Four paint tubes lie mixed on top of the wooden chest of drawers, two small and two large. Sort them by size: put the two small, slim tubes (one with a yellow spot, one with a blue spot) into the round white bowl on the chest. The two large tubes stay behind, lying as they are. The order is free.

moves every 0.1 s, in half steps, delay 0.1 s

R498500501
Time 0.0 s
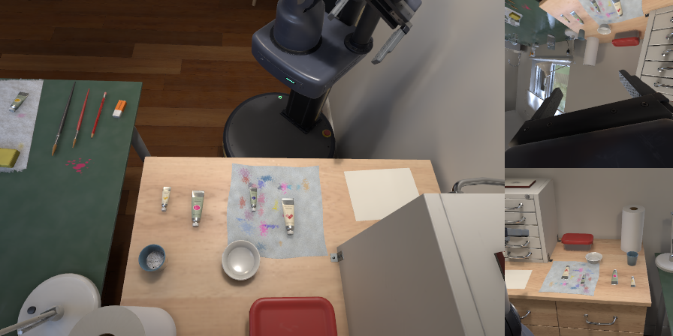C564 R554592366440537429579542455110e535520449

R491506494501504494500
R479518483504512485495
R467530472507522474500
R458540463507532467492
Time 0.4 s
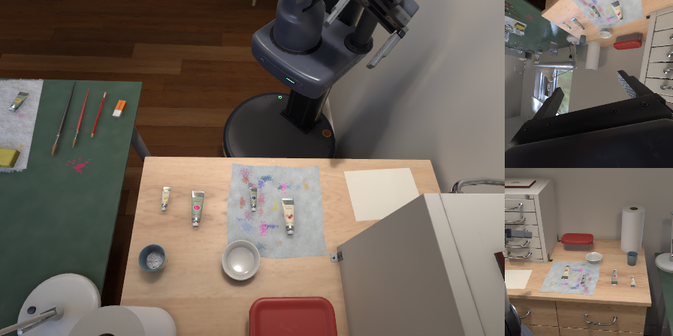C564 R550596363439545435579535449105e537520449

R451548456506542458500
R450554454506550451492
R451556456502554448500
R455554458497556449490
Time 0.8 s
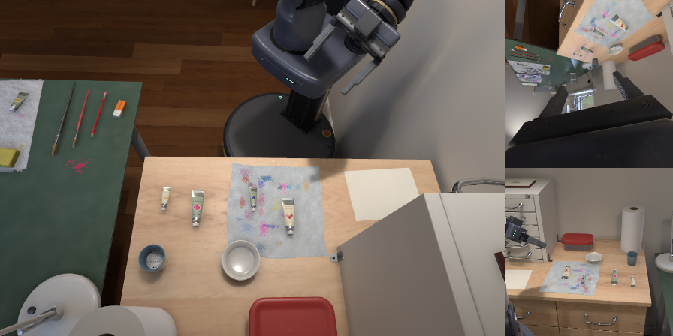C564 R539607352440569460564511424089e545520439

R459552460497558452500
R463550462493560454489
R466548463492562455500
R468546463489562459489
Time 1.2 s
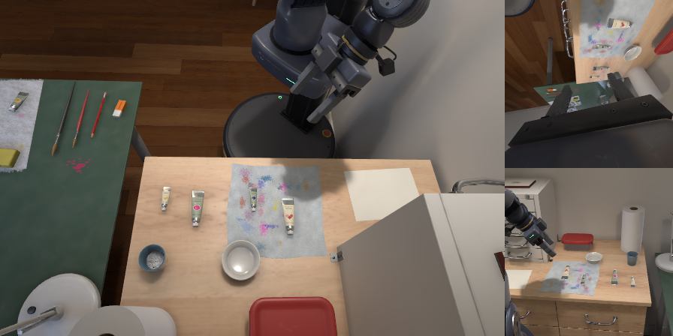C564 R531619344455587481523490403069e546521425

R471546464488564460500
R473546463486564461490
R473546463486562464500
R473546463485564467492
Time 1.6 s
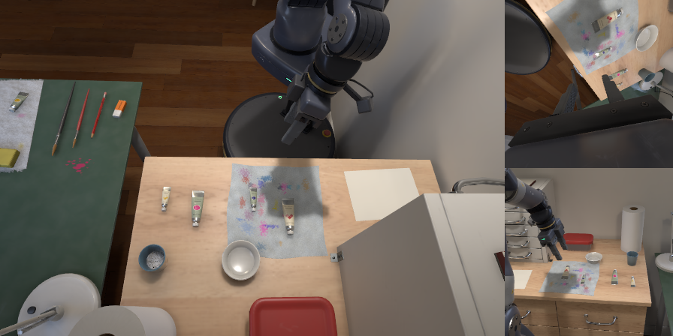C564 R525629335475596489471482406051e542525411

R473548463483568468500
R474548462482568469495
R476548463483566471500
R476552461481568472500
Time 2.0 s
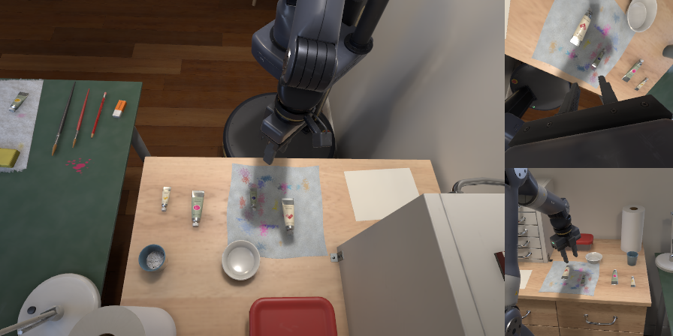C564 R519640326492599485425484436038e536530400

R478556460481568474500
R477560458482568476500
R480556463483562478500
R486552468485552481500
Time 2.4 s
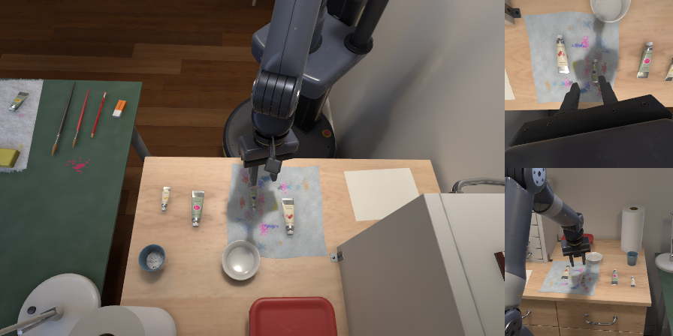C564 R514653317500596473402495483038e530537390

R492544477491534489500
R496534486495514496500
R500522493
R499508498
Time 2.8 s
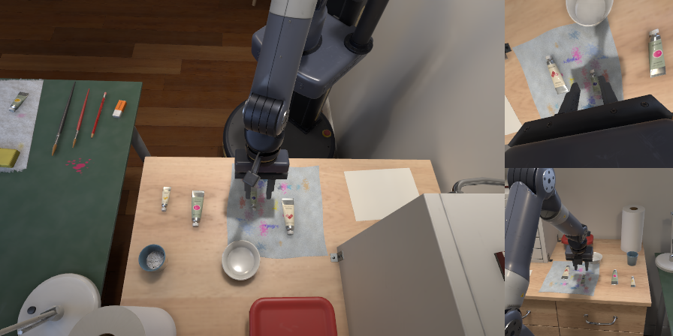C564 R513661312501595469400500499038e528542385

hold
hold
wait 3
R501496504
hold
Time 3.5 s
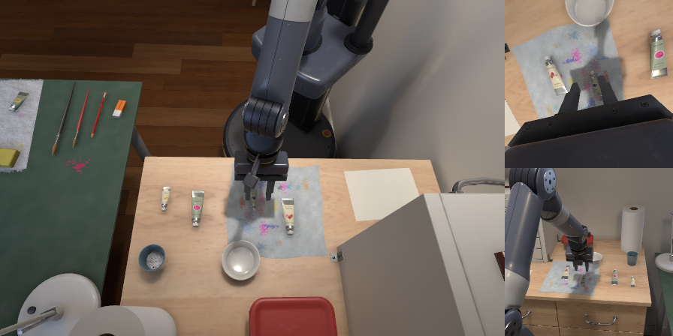C564 R513661313501595469400500499038e528542385

hold
R498500501500500500497
R496510501
R492520503500500500497
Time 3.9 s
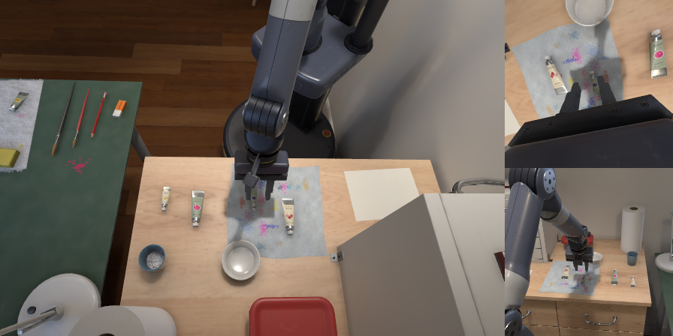C564 R513662313501595469400500499035e527543384

R491530501
R493536500500500500497
R496534501
R497526502500500500497
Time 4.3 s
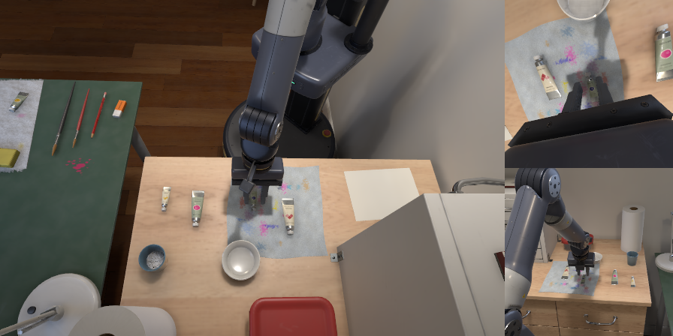C564 R511669312501595469400500499029e526546381

R498516501
R500510500
hold
R499500503
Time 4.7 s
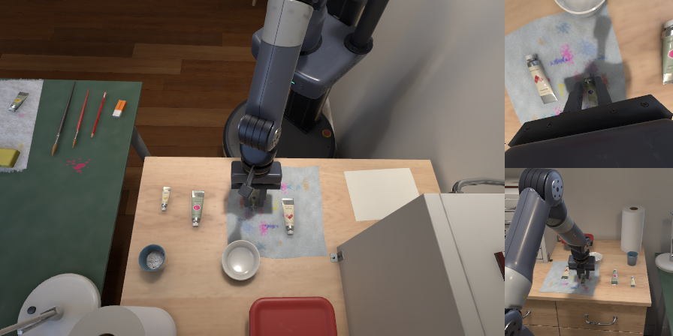C564 R511673312501595469400500499026e525549378

R499498503500500500497
hold
R499498503500500500497
hold
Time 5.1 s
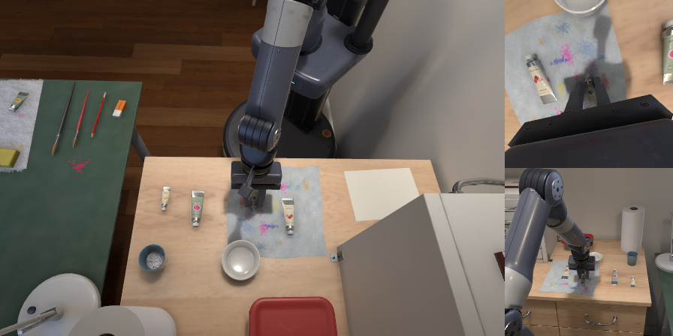C564 R511673312501595469400500499020e525549378

R499498503500500500497
hold
R501498502498500501497
hold
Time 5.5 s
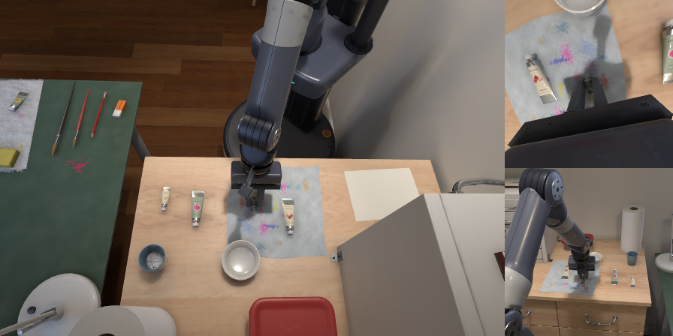C564 R511673312500595469400500499015e525549378

R499498503500500500500
hold
hold
hold
R500480500
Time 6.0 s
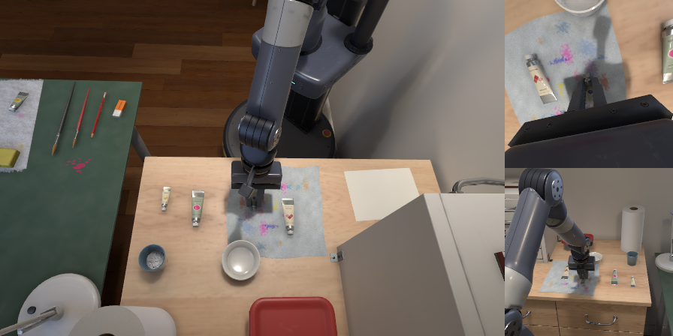C564 R511673312500595469400500499015e525549378

R499460498
R498440487496500501500
R496432469490498499500
R493436442484496498500
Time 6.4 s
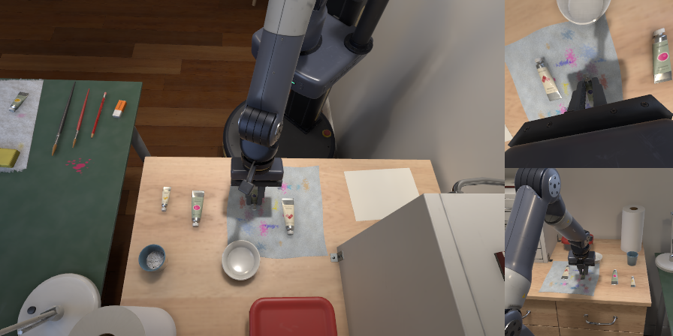C564 R511663310500594467400500498015e526544383

R489448418482496498500
R486470406480496499500
R486484399478496500500
R487496405480496499500
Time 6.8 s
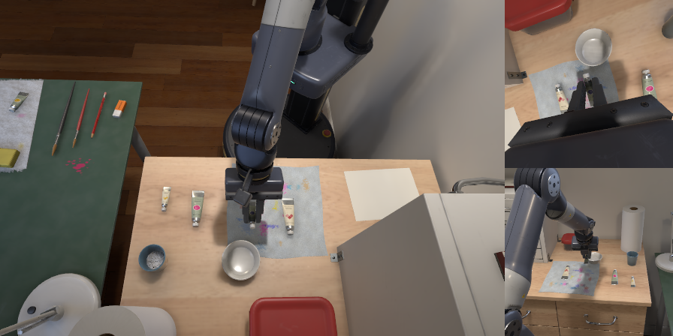C564 R508654291502589454400500495015e525549379

R489504416482496498500
R491514439486498500500
R493518464490500499500
R497512485
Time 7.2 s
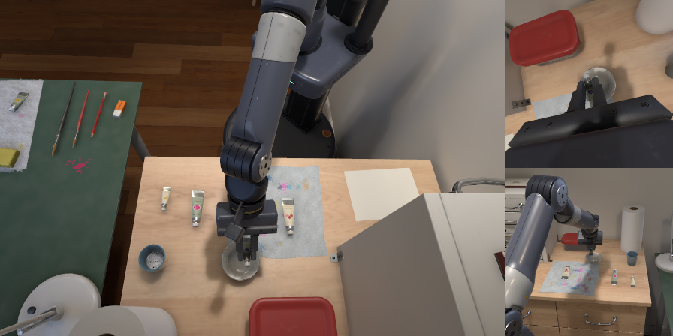C564 R506656275504583445400500493015e523557372

R499502498497500499500
hold
R499498503498500501500
hold
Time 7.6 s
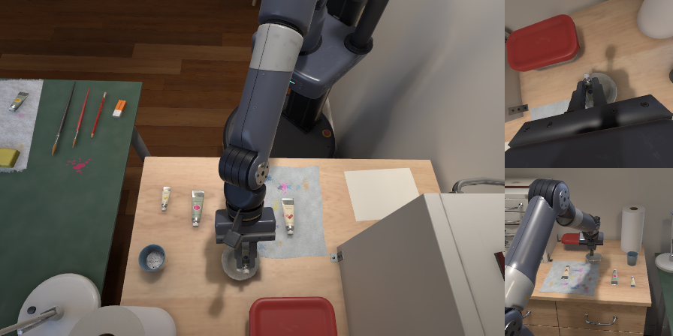C564 R506657273504582443400500493015e523558371

hold
R499508503
R499520503
R499528503
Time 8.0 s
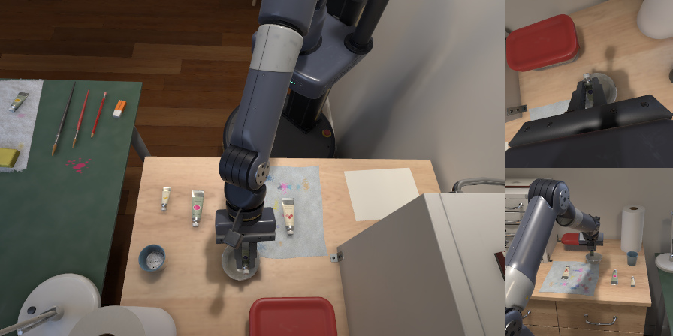C564 R506658273504582443400500493015e523559371

R499530503
R499526503
R499520503
R499512503500498500500
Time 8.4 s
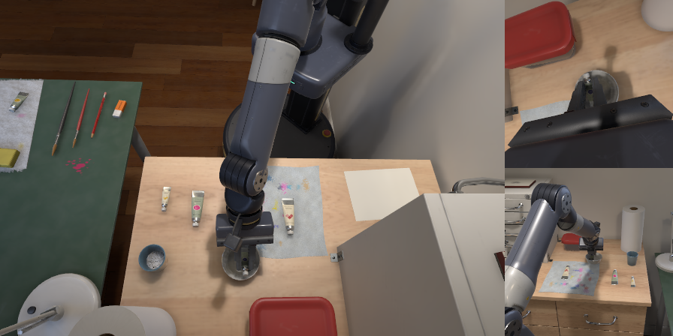C564 R506665273504582443400500493015e522563368

R499504503500498500508
R499498503500500500500
R499498503
hold
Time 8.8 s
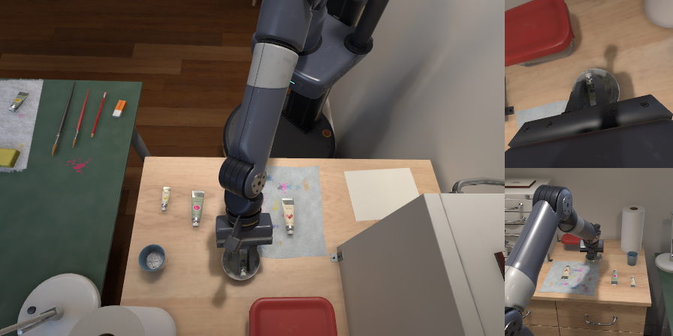C564 R506666273504582443400500492023e522563368

hold
hold
R498478508
R494458516500500500515
R478442529503502501500
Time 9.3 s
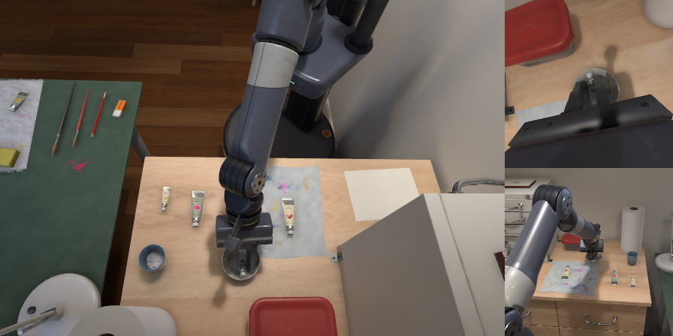C564 R505663274504582443400500492023e522560370

R461440543507502500500
R441446556510502501500
R428462565512502499500
R422476567513502501500
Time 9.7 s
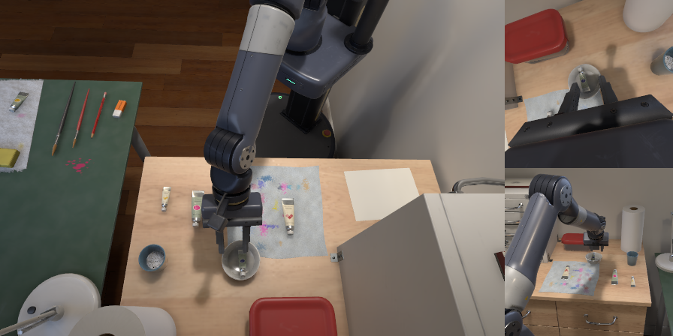C564 R495652284503585448400500494038e517551379

R417488567514502500500
R417496567514504500500
R417502567513504501500
R419510566513502501500
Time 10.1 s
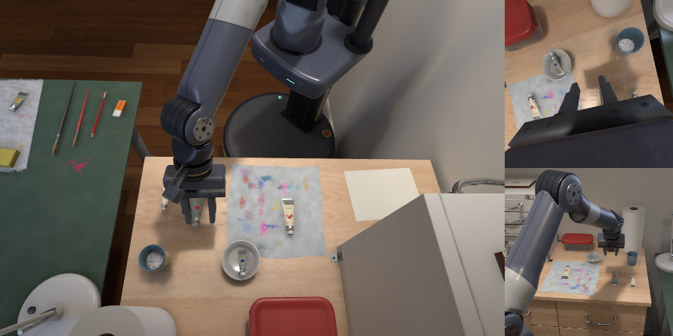C564 R479650297502590456400501496038e511549383

R418518564513502501500
R428530555513502501500
R441538544510502501500
R463538527506502501500
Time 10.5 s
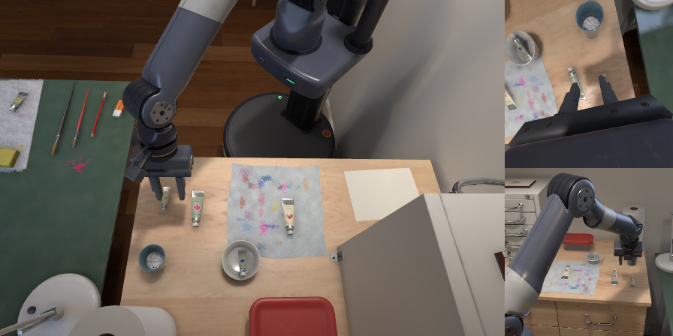C564 R461655311501594466400500498038e501553387

R484532513
R494518506
hold
hold
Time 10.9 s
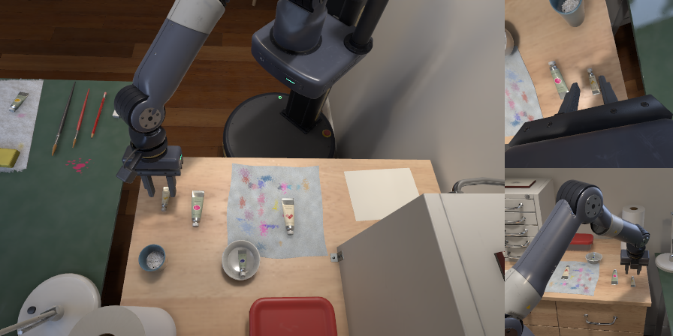C564 R457661314501594467400500498038e499555386

hold
R499508498500500500497
R497520495
R498530494498500501497
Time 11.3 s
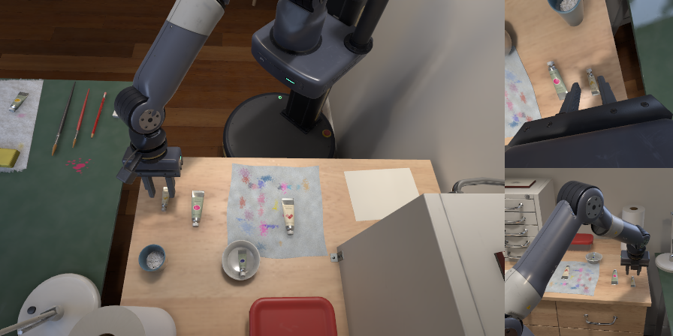C564 R456664313501594467400500498035e498557385

R498534494
R499532496500500500497
R499528498
R500516500498500501497
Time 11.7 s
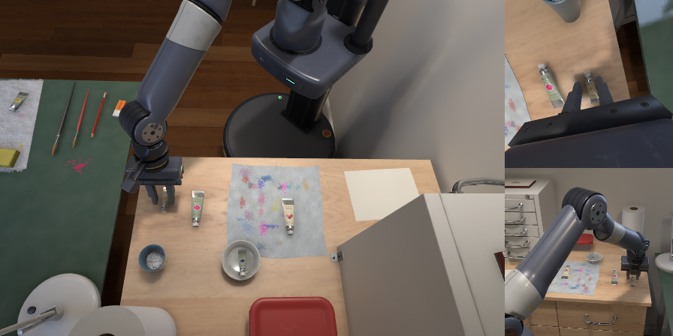C564 R456671311500594467400500498029e496562382

R501510502
hold
hold
R498498501500500500497
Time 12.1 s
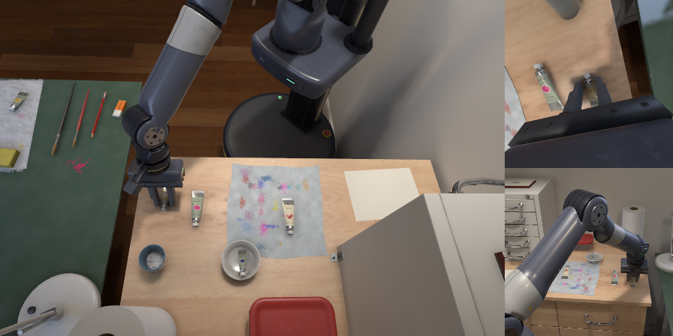C564 R456673311500594466400499498026e496563382

hold
R501498502500500500497
hold
R501498502500500500497
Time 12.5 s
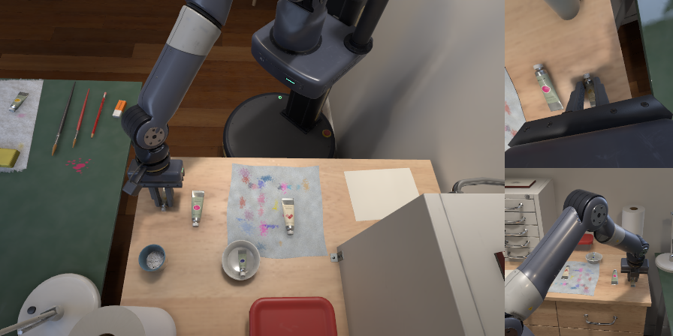C564 R456673311500594466400500498020e496563382

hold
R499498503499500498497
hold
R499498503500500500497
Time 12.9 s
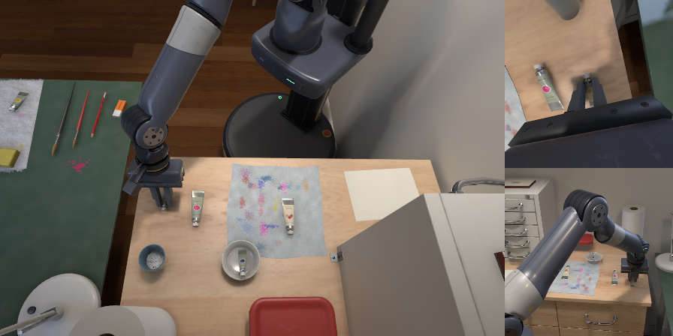C564 R456673311501594466400500498015e496563382

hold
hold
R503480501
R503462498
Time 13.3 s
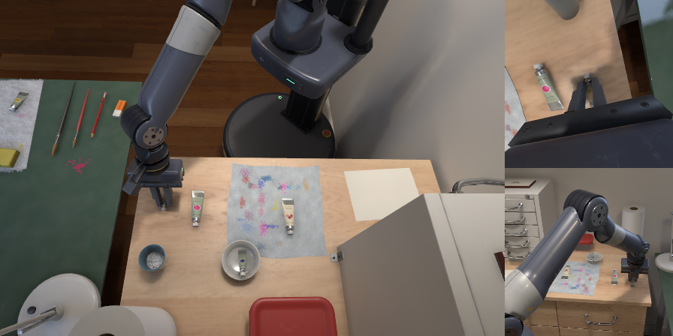C564 R456671311501594466400500498015e496562382

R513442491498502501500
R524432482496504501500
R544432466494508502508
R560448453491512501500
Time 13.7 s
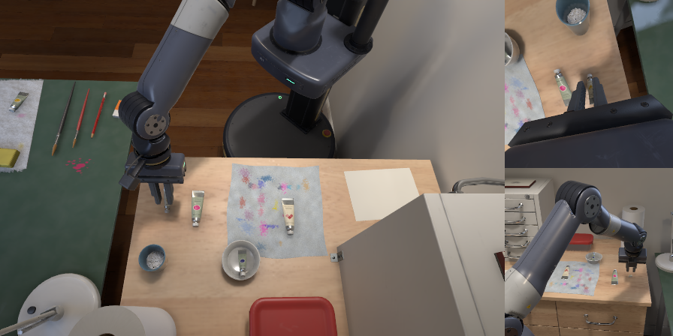C564 R462658307499593464400499502013e502554384

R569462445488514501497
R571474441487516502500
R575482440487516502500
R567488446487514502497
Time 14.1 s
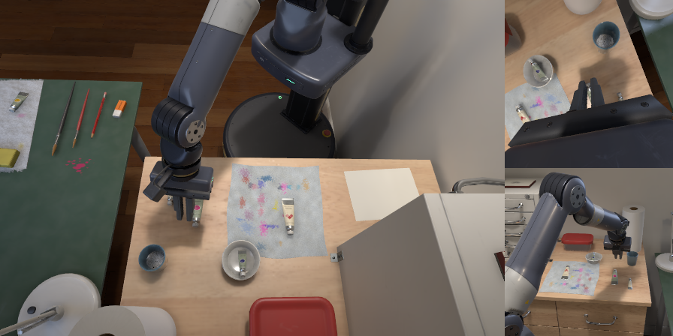C564 R477652293493590456401499514010e513551381

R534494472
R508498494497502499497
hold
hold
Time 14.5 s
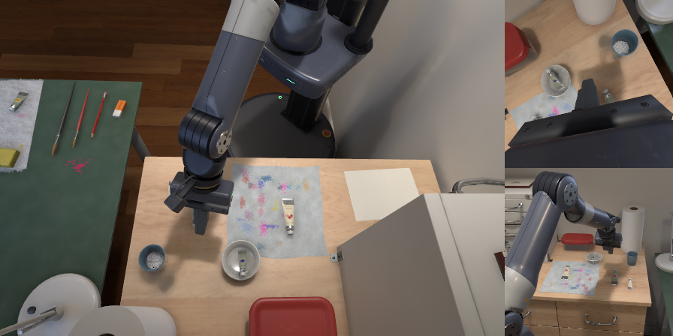C564 R482651289491588453402499517000e515551380

R488492518502498499538
R474488537504496499500
R457494555507494500500
R447506569511492498500
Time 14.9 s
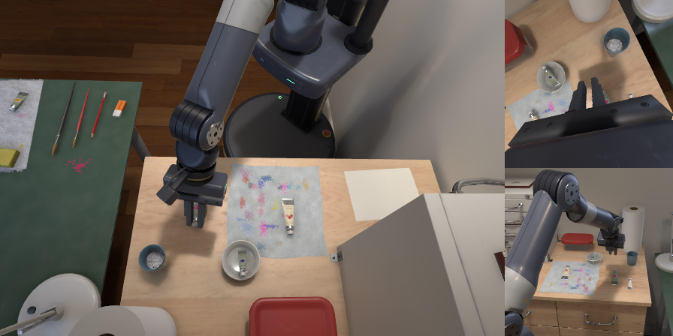C564 R476650296492589456401499515022e513549383

R442514575511490498500
R440522576511488498500
R446528570511490498500
R453534560511492498500
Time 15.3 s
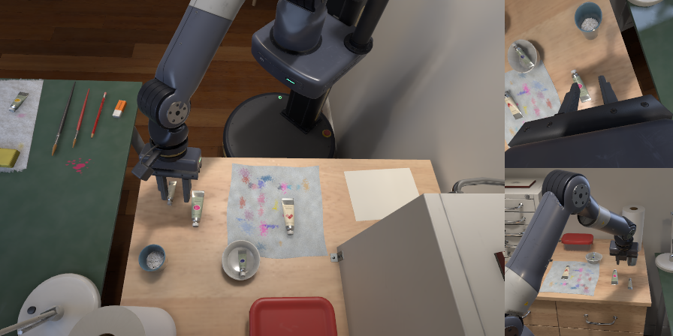C564 R464655312497593463400500507038e504549388

R468534543509494499500
R482530527506496501500
R493516514
hold
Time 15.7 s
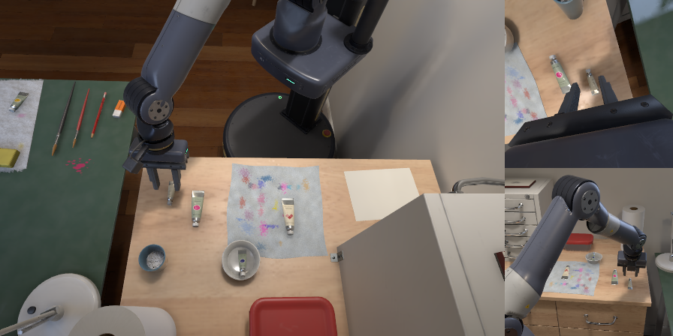C564 R459661318499594467400500503038e500552388

R501498502
hold
R500500500500500500497
R501510497
R501522494500498500500
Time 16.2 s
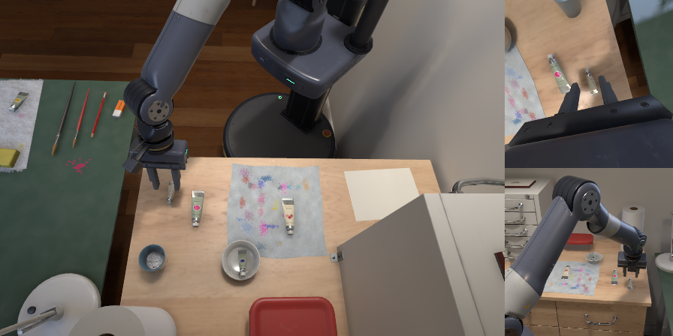C564 R459662318499594467400500503038e500553387

R500530493500496500500
R499534491500496500500
R499534496500498500497
R501530497
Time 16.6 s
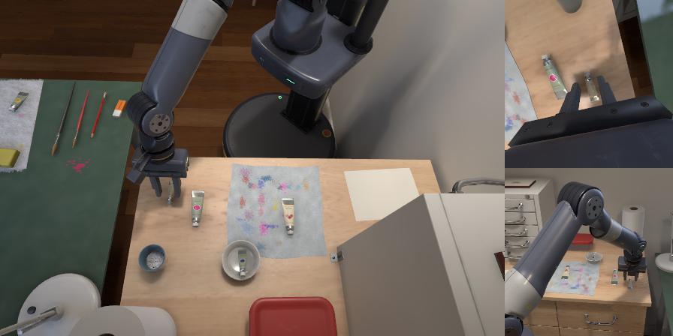C564 R459670316500595468400500501032e498558384

R502518499497500499497
R500510500
R499502503500500500497
hold
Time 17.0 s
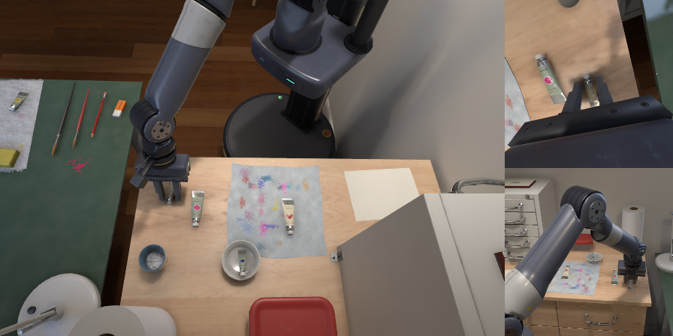C564 R459673315500594467400500501026e497560383

R501500502500500500497
hold
R501500502500500500497
hold
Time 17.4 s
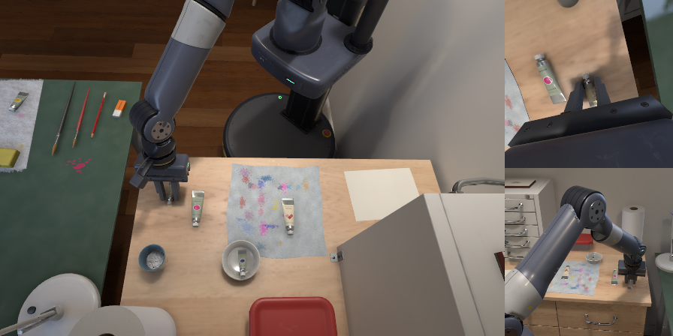C564 R458673315500594467400500501020e497560383

R501500502500500500497
hold
R504500502500500500497
hold
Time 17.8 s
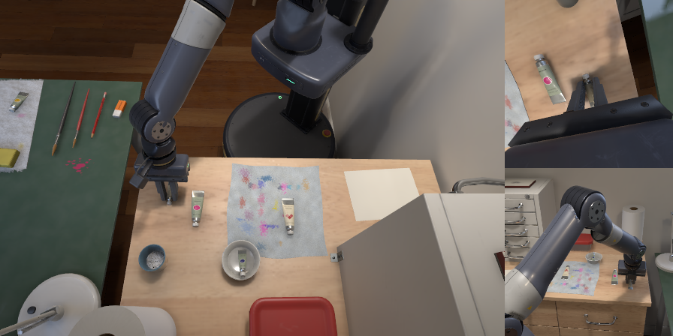C564 R459673315499594467400500501015e497560383

R501500502500500500497
R501500502
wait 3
R501484502
R503464498
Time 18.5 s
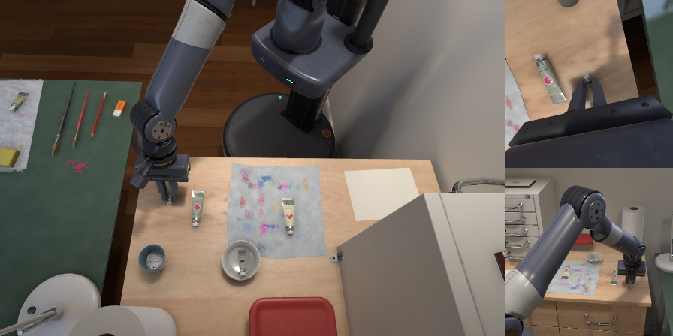C564 R459673315500594467400500501015e497559383

R512440489
R523430480497502499500
R539434462493508500500
R554444447489512502500
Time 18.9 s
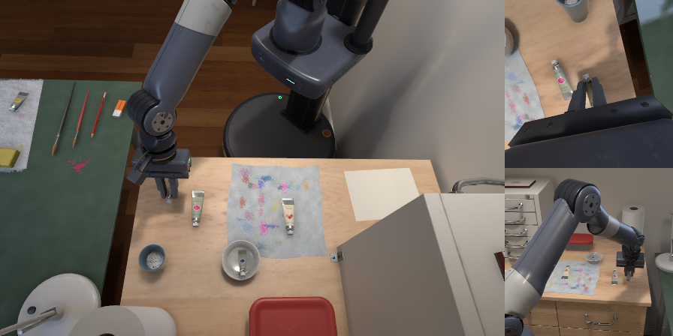C564 R462660312499594466400500502015e503552385

R564460438487514502500
R568472436487514502500
R570482432487516502500
R570488432487516502500
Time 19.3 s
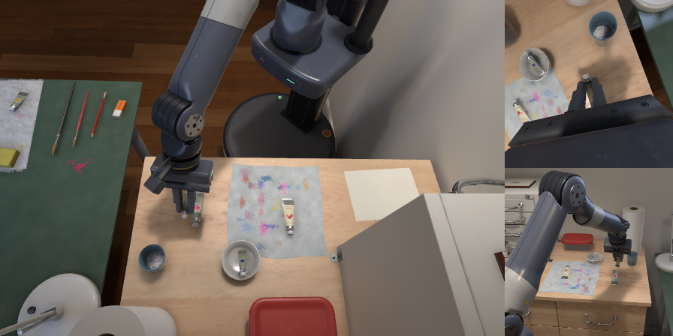C564 R476652297493590458401499513015e513550382

R572494431487516502500
R570496432487514502500
R566502437487512502500
R557508445488512501500
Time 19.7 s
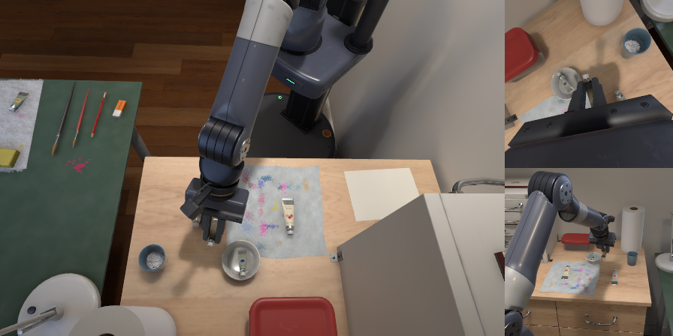C564 R490651284488586451403499523015e520552377

R544514461491510501500
R529514476493506500500
R512508489
hold
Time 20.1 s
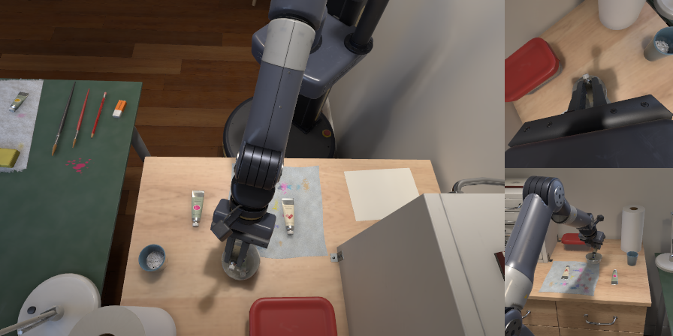C564 R500655274483583446405501530015e526557371

hold
hold
R499510503
R498524501
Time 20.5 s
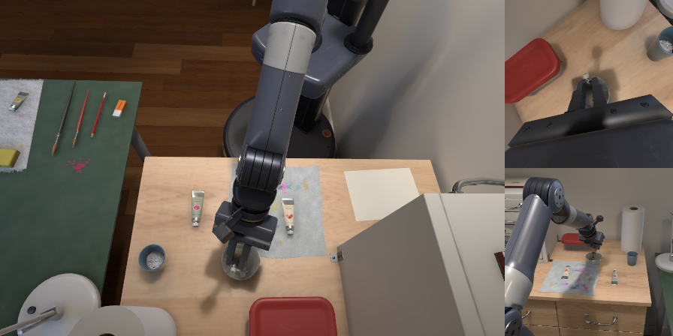C564 R500656273484583446405501530015e526557371

R497532499501500502500
R497532499
R499530503
R499522503
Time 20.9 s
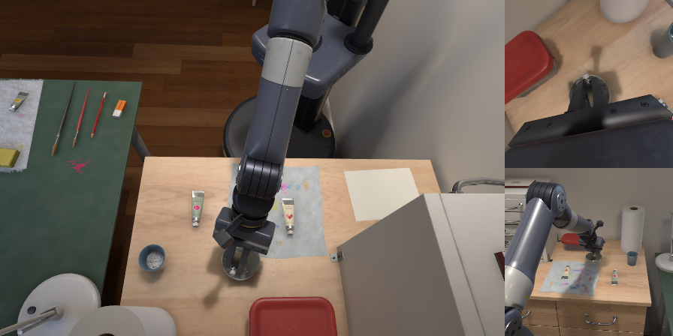C564 R500663273483583447405500530015e526562368

R499514503
R499506503500500500508
hold
hold
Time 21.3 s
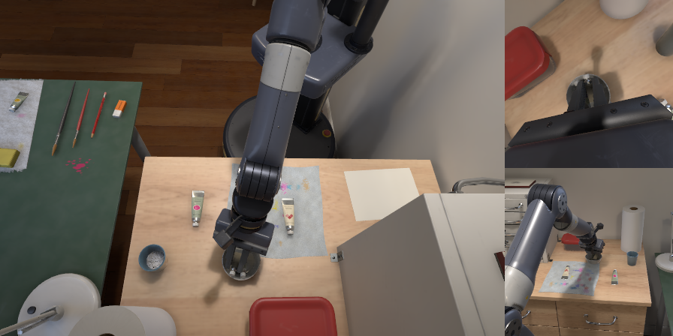C564 R500665273483583446405500530022e525563368

hold
hold
hold
R503488508
R506466516503500501540
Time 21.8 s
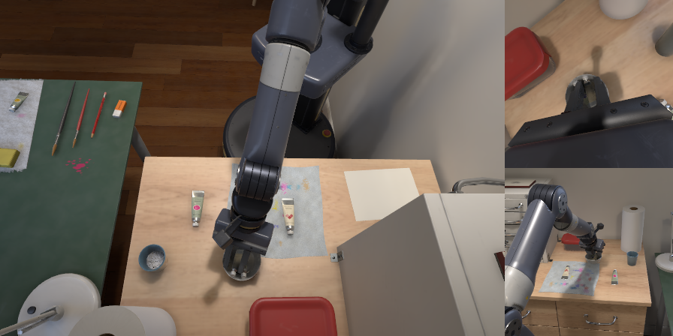C564 R500665273483583447405500531023e526562368

R509438525506500498540
R511422538512500497540
R514416550516500494540
R518422560517500493536
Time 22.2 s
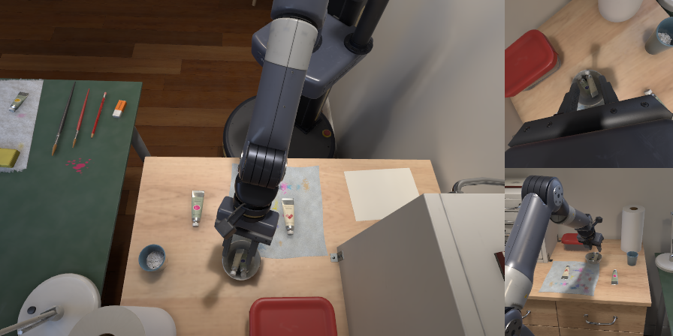C564 R502651279484586452405500530049e528551376

R521426563517500496500
R519438562517500496500
R514452550512500497500
R510468537508500497500
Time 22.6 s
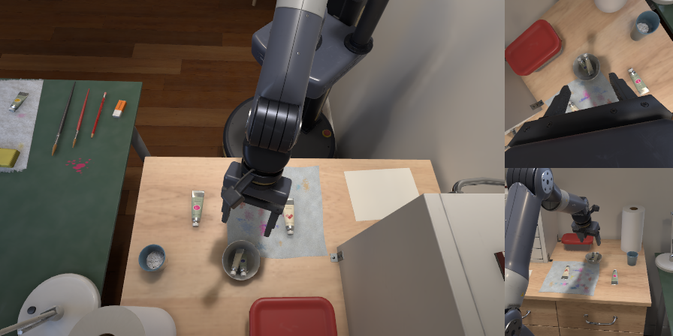C564 R506637292487592463405499530080e531540386

R504484521
R501494509
hold
hold
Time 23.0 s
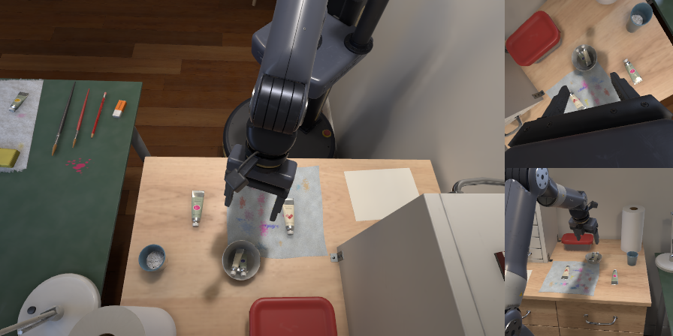C564 R507634296488593465405499530080e531539388

hold
hold
hold
hold
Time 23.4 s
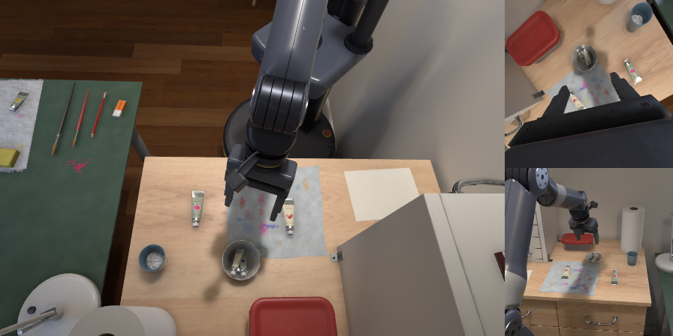C564 R507634296488593465405499530080e531539388

hold
hold
hold
hold
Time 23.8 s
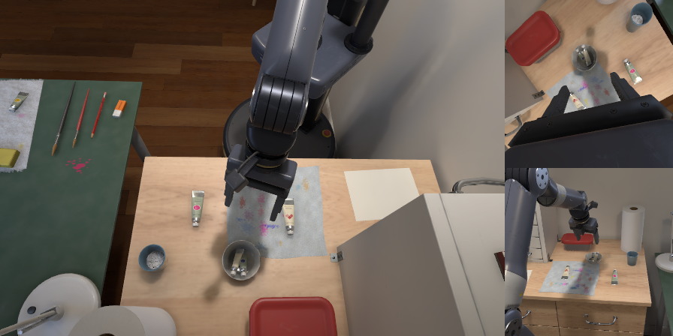C564 R507634296488593465405499530080e531539388

done
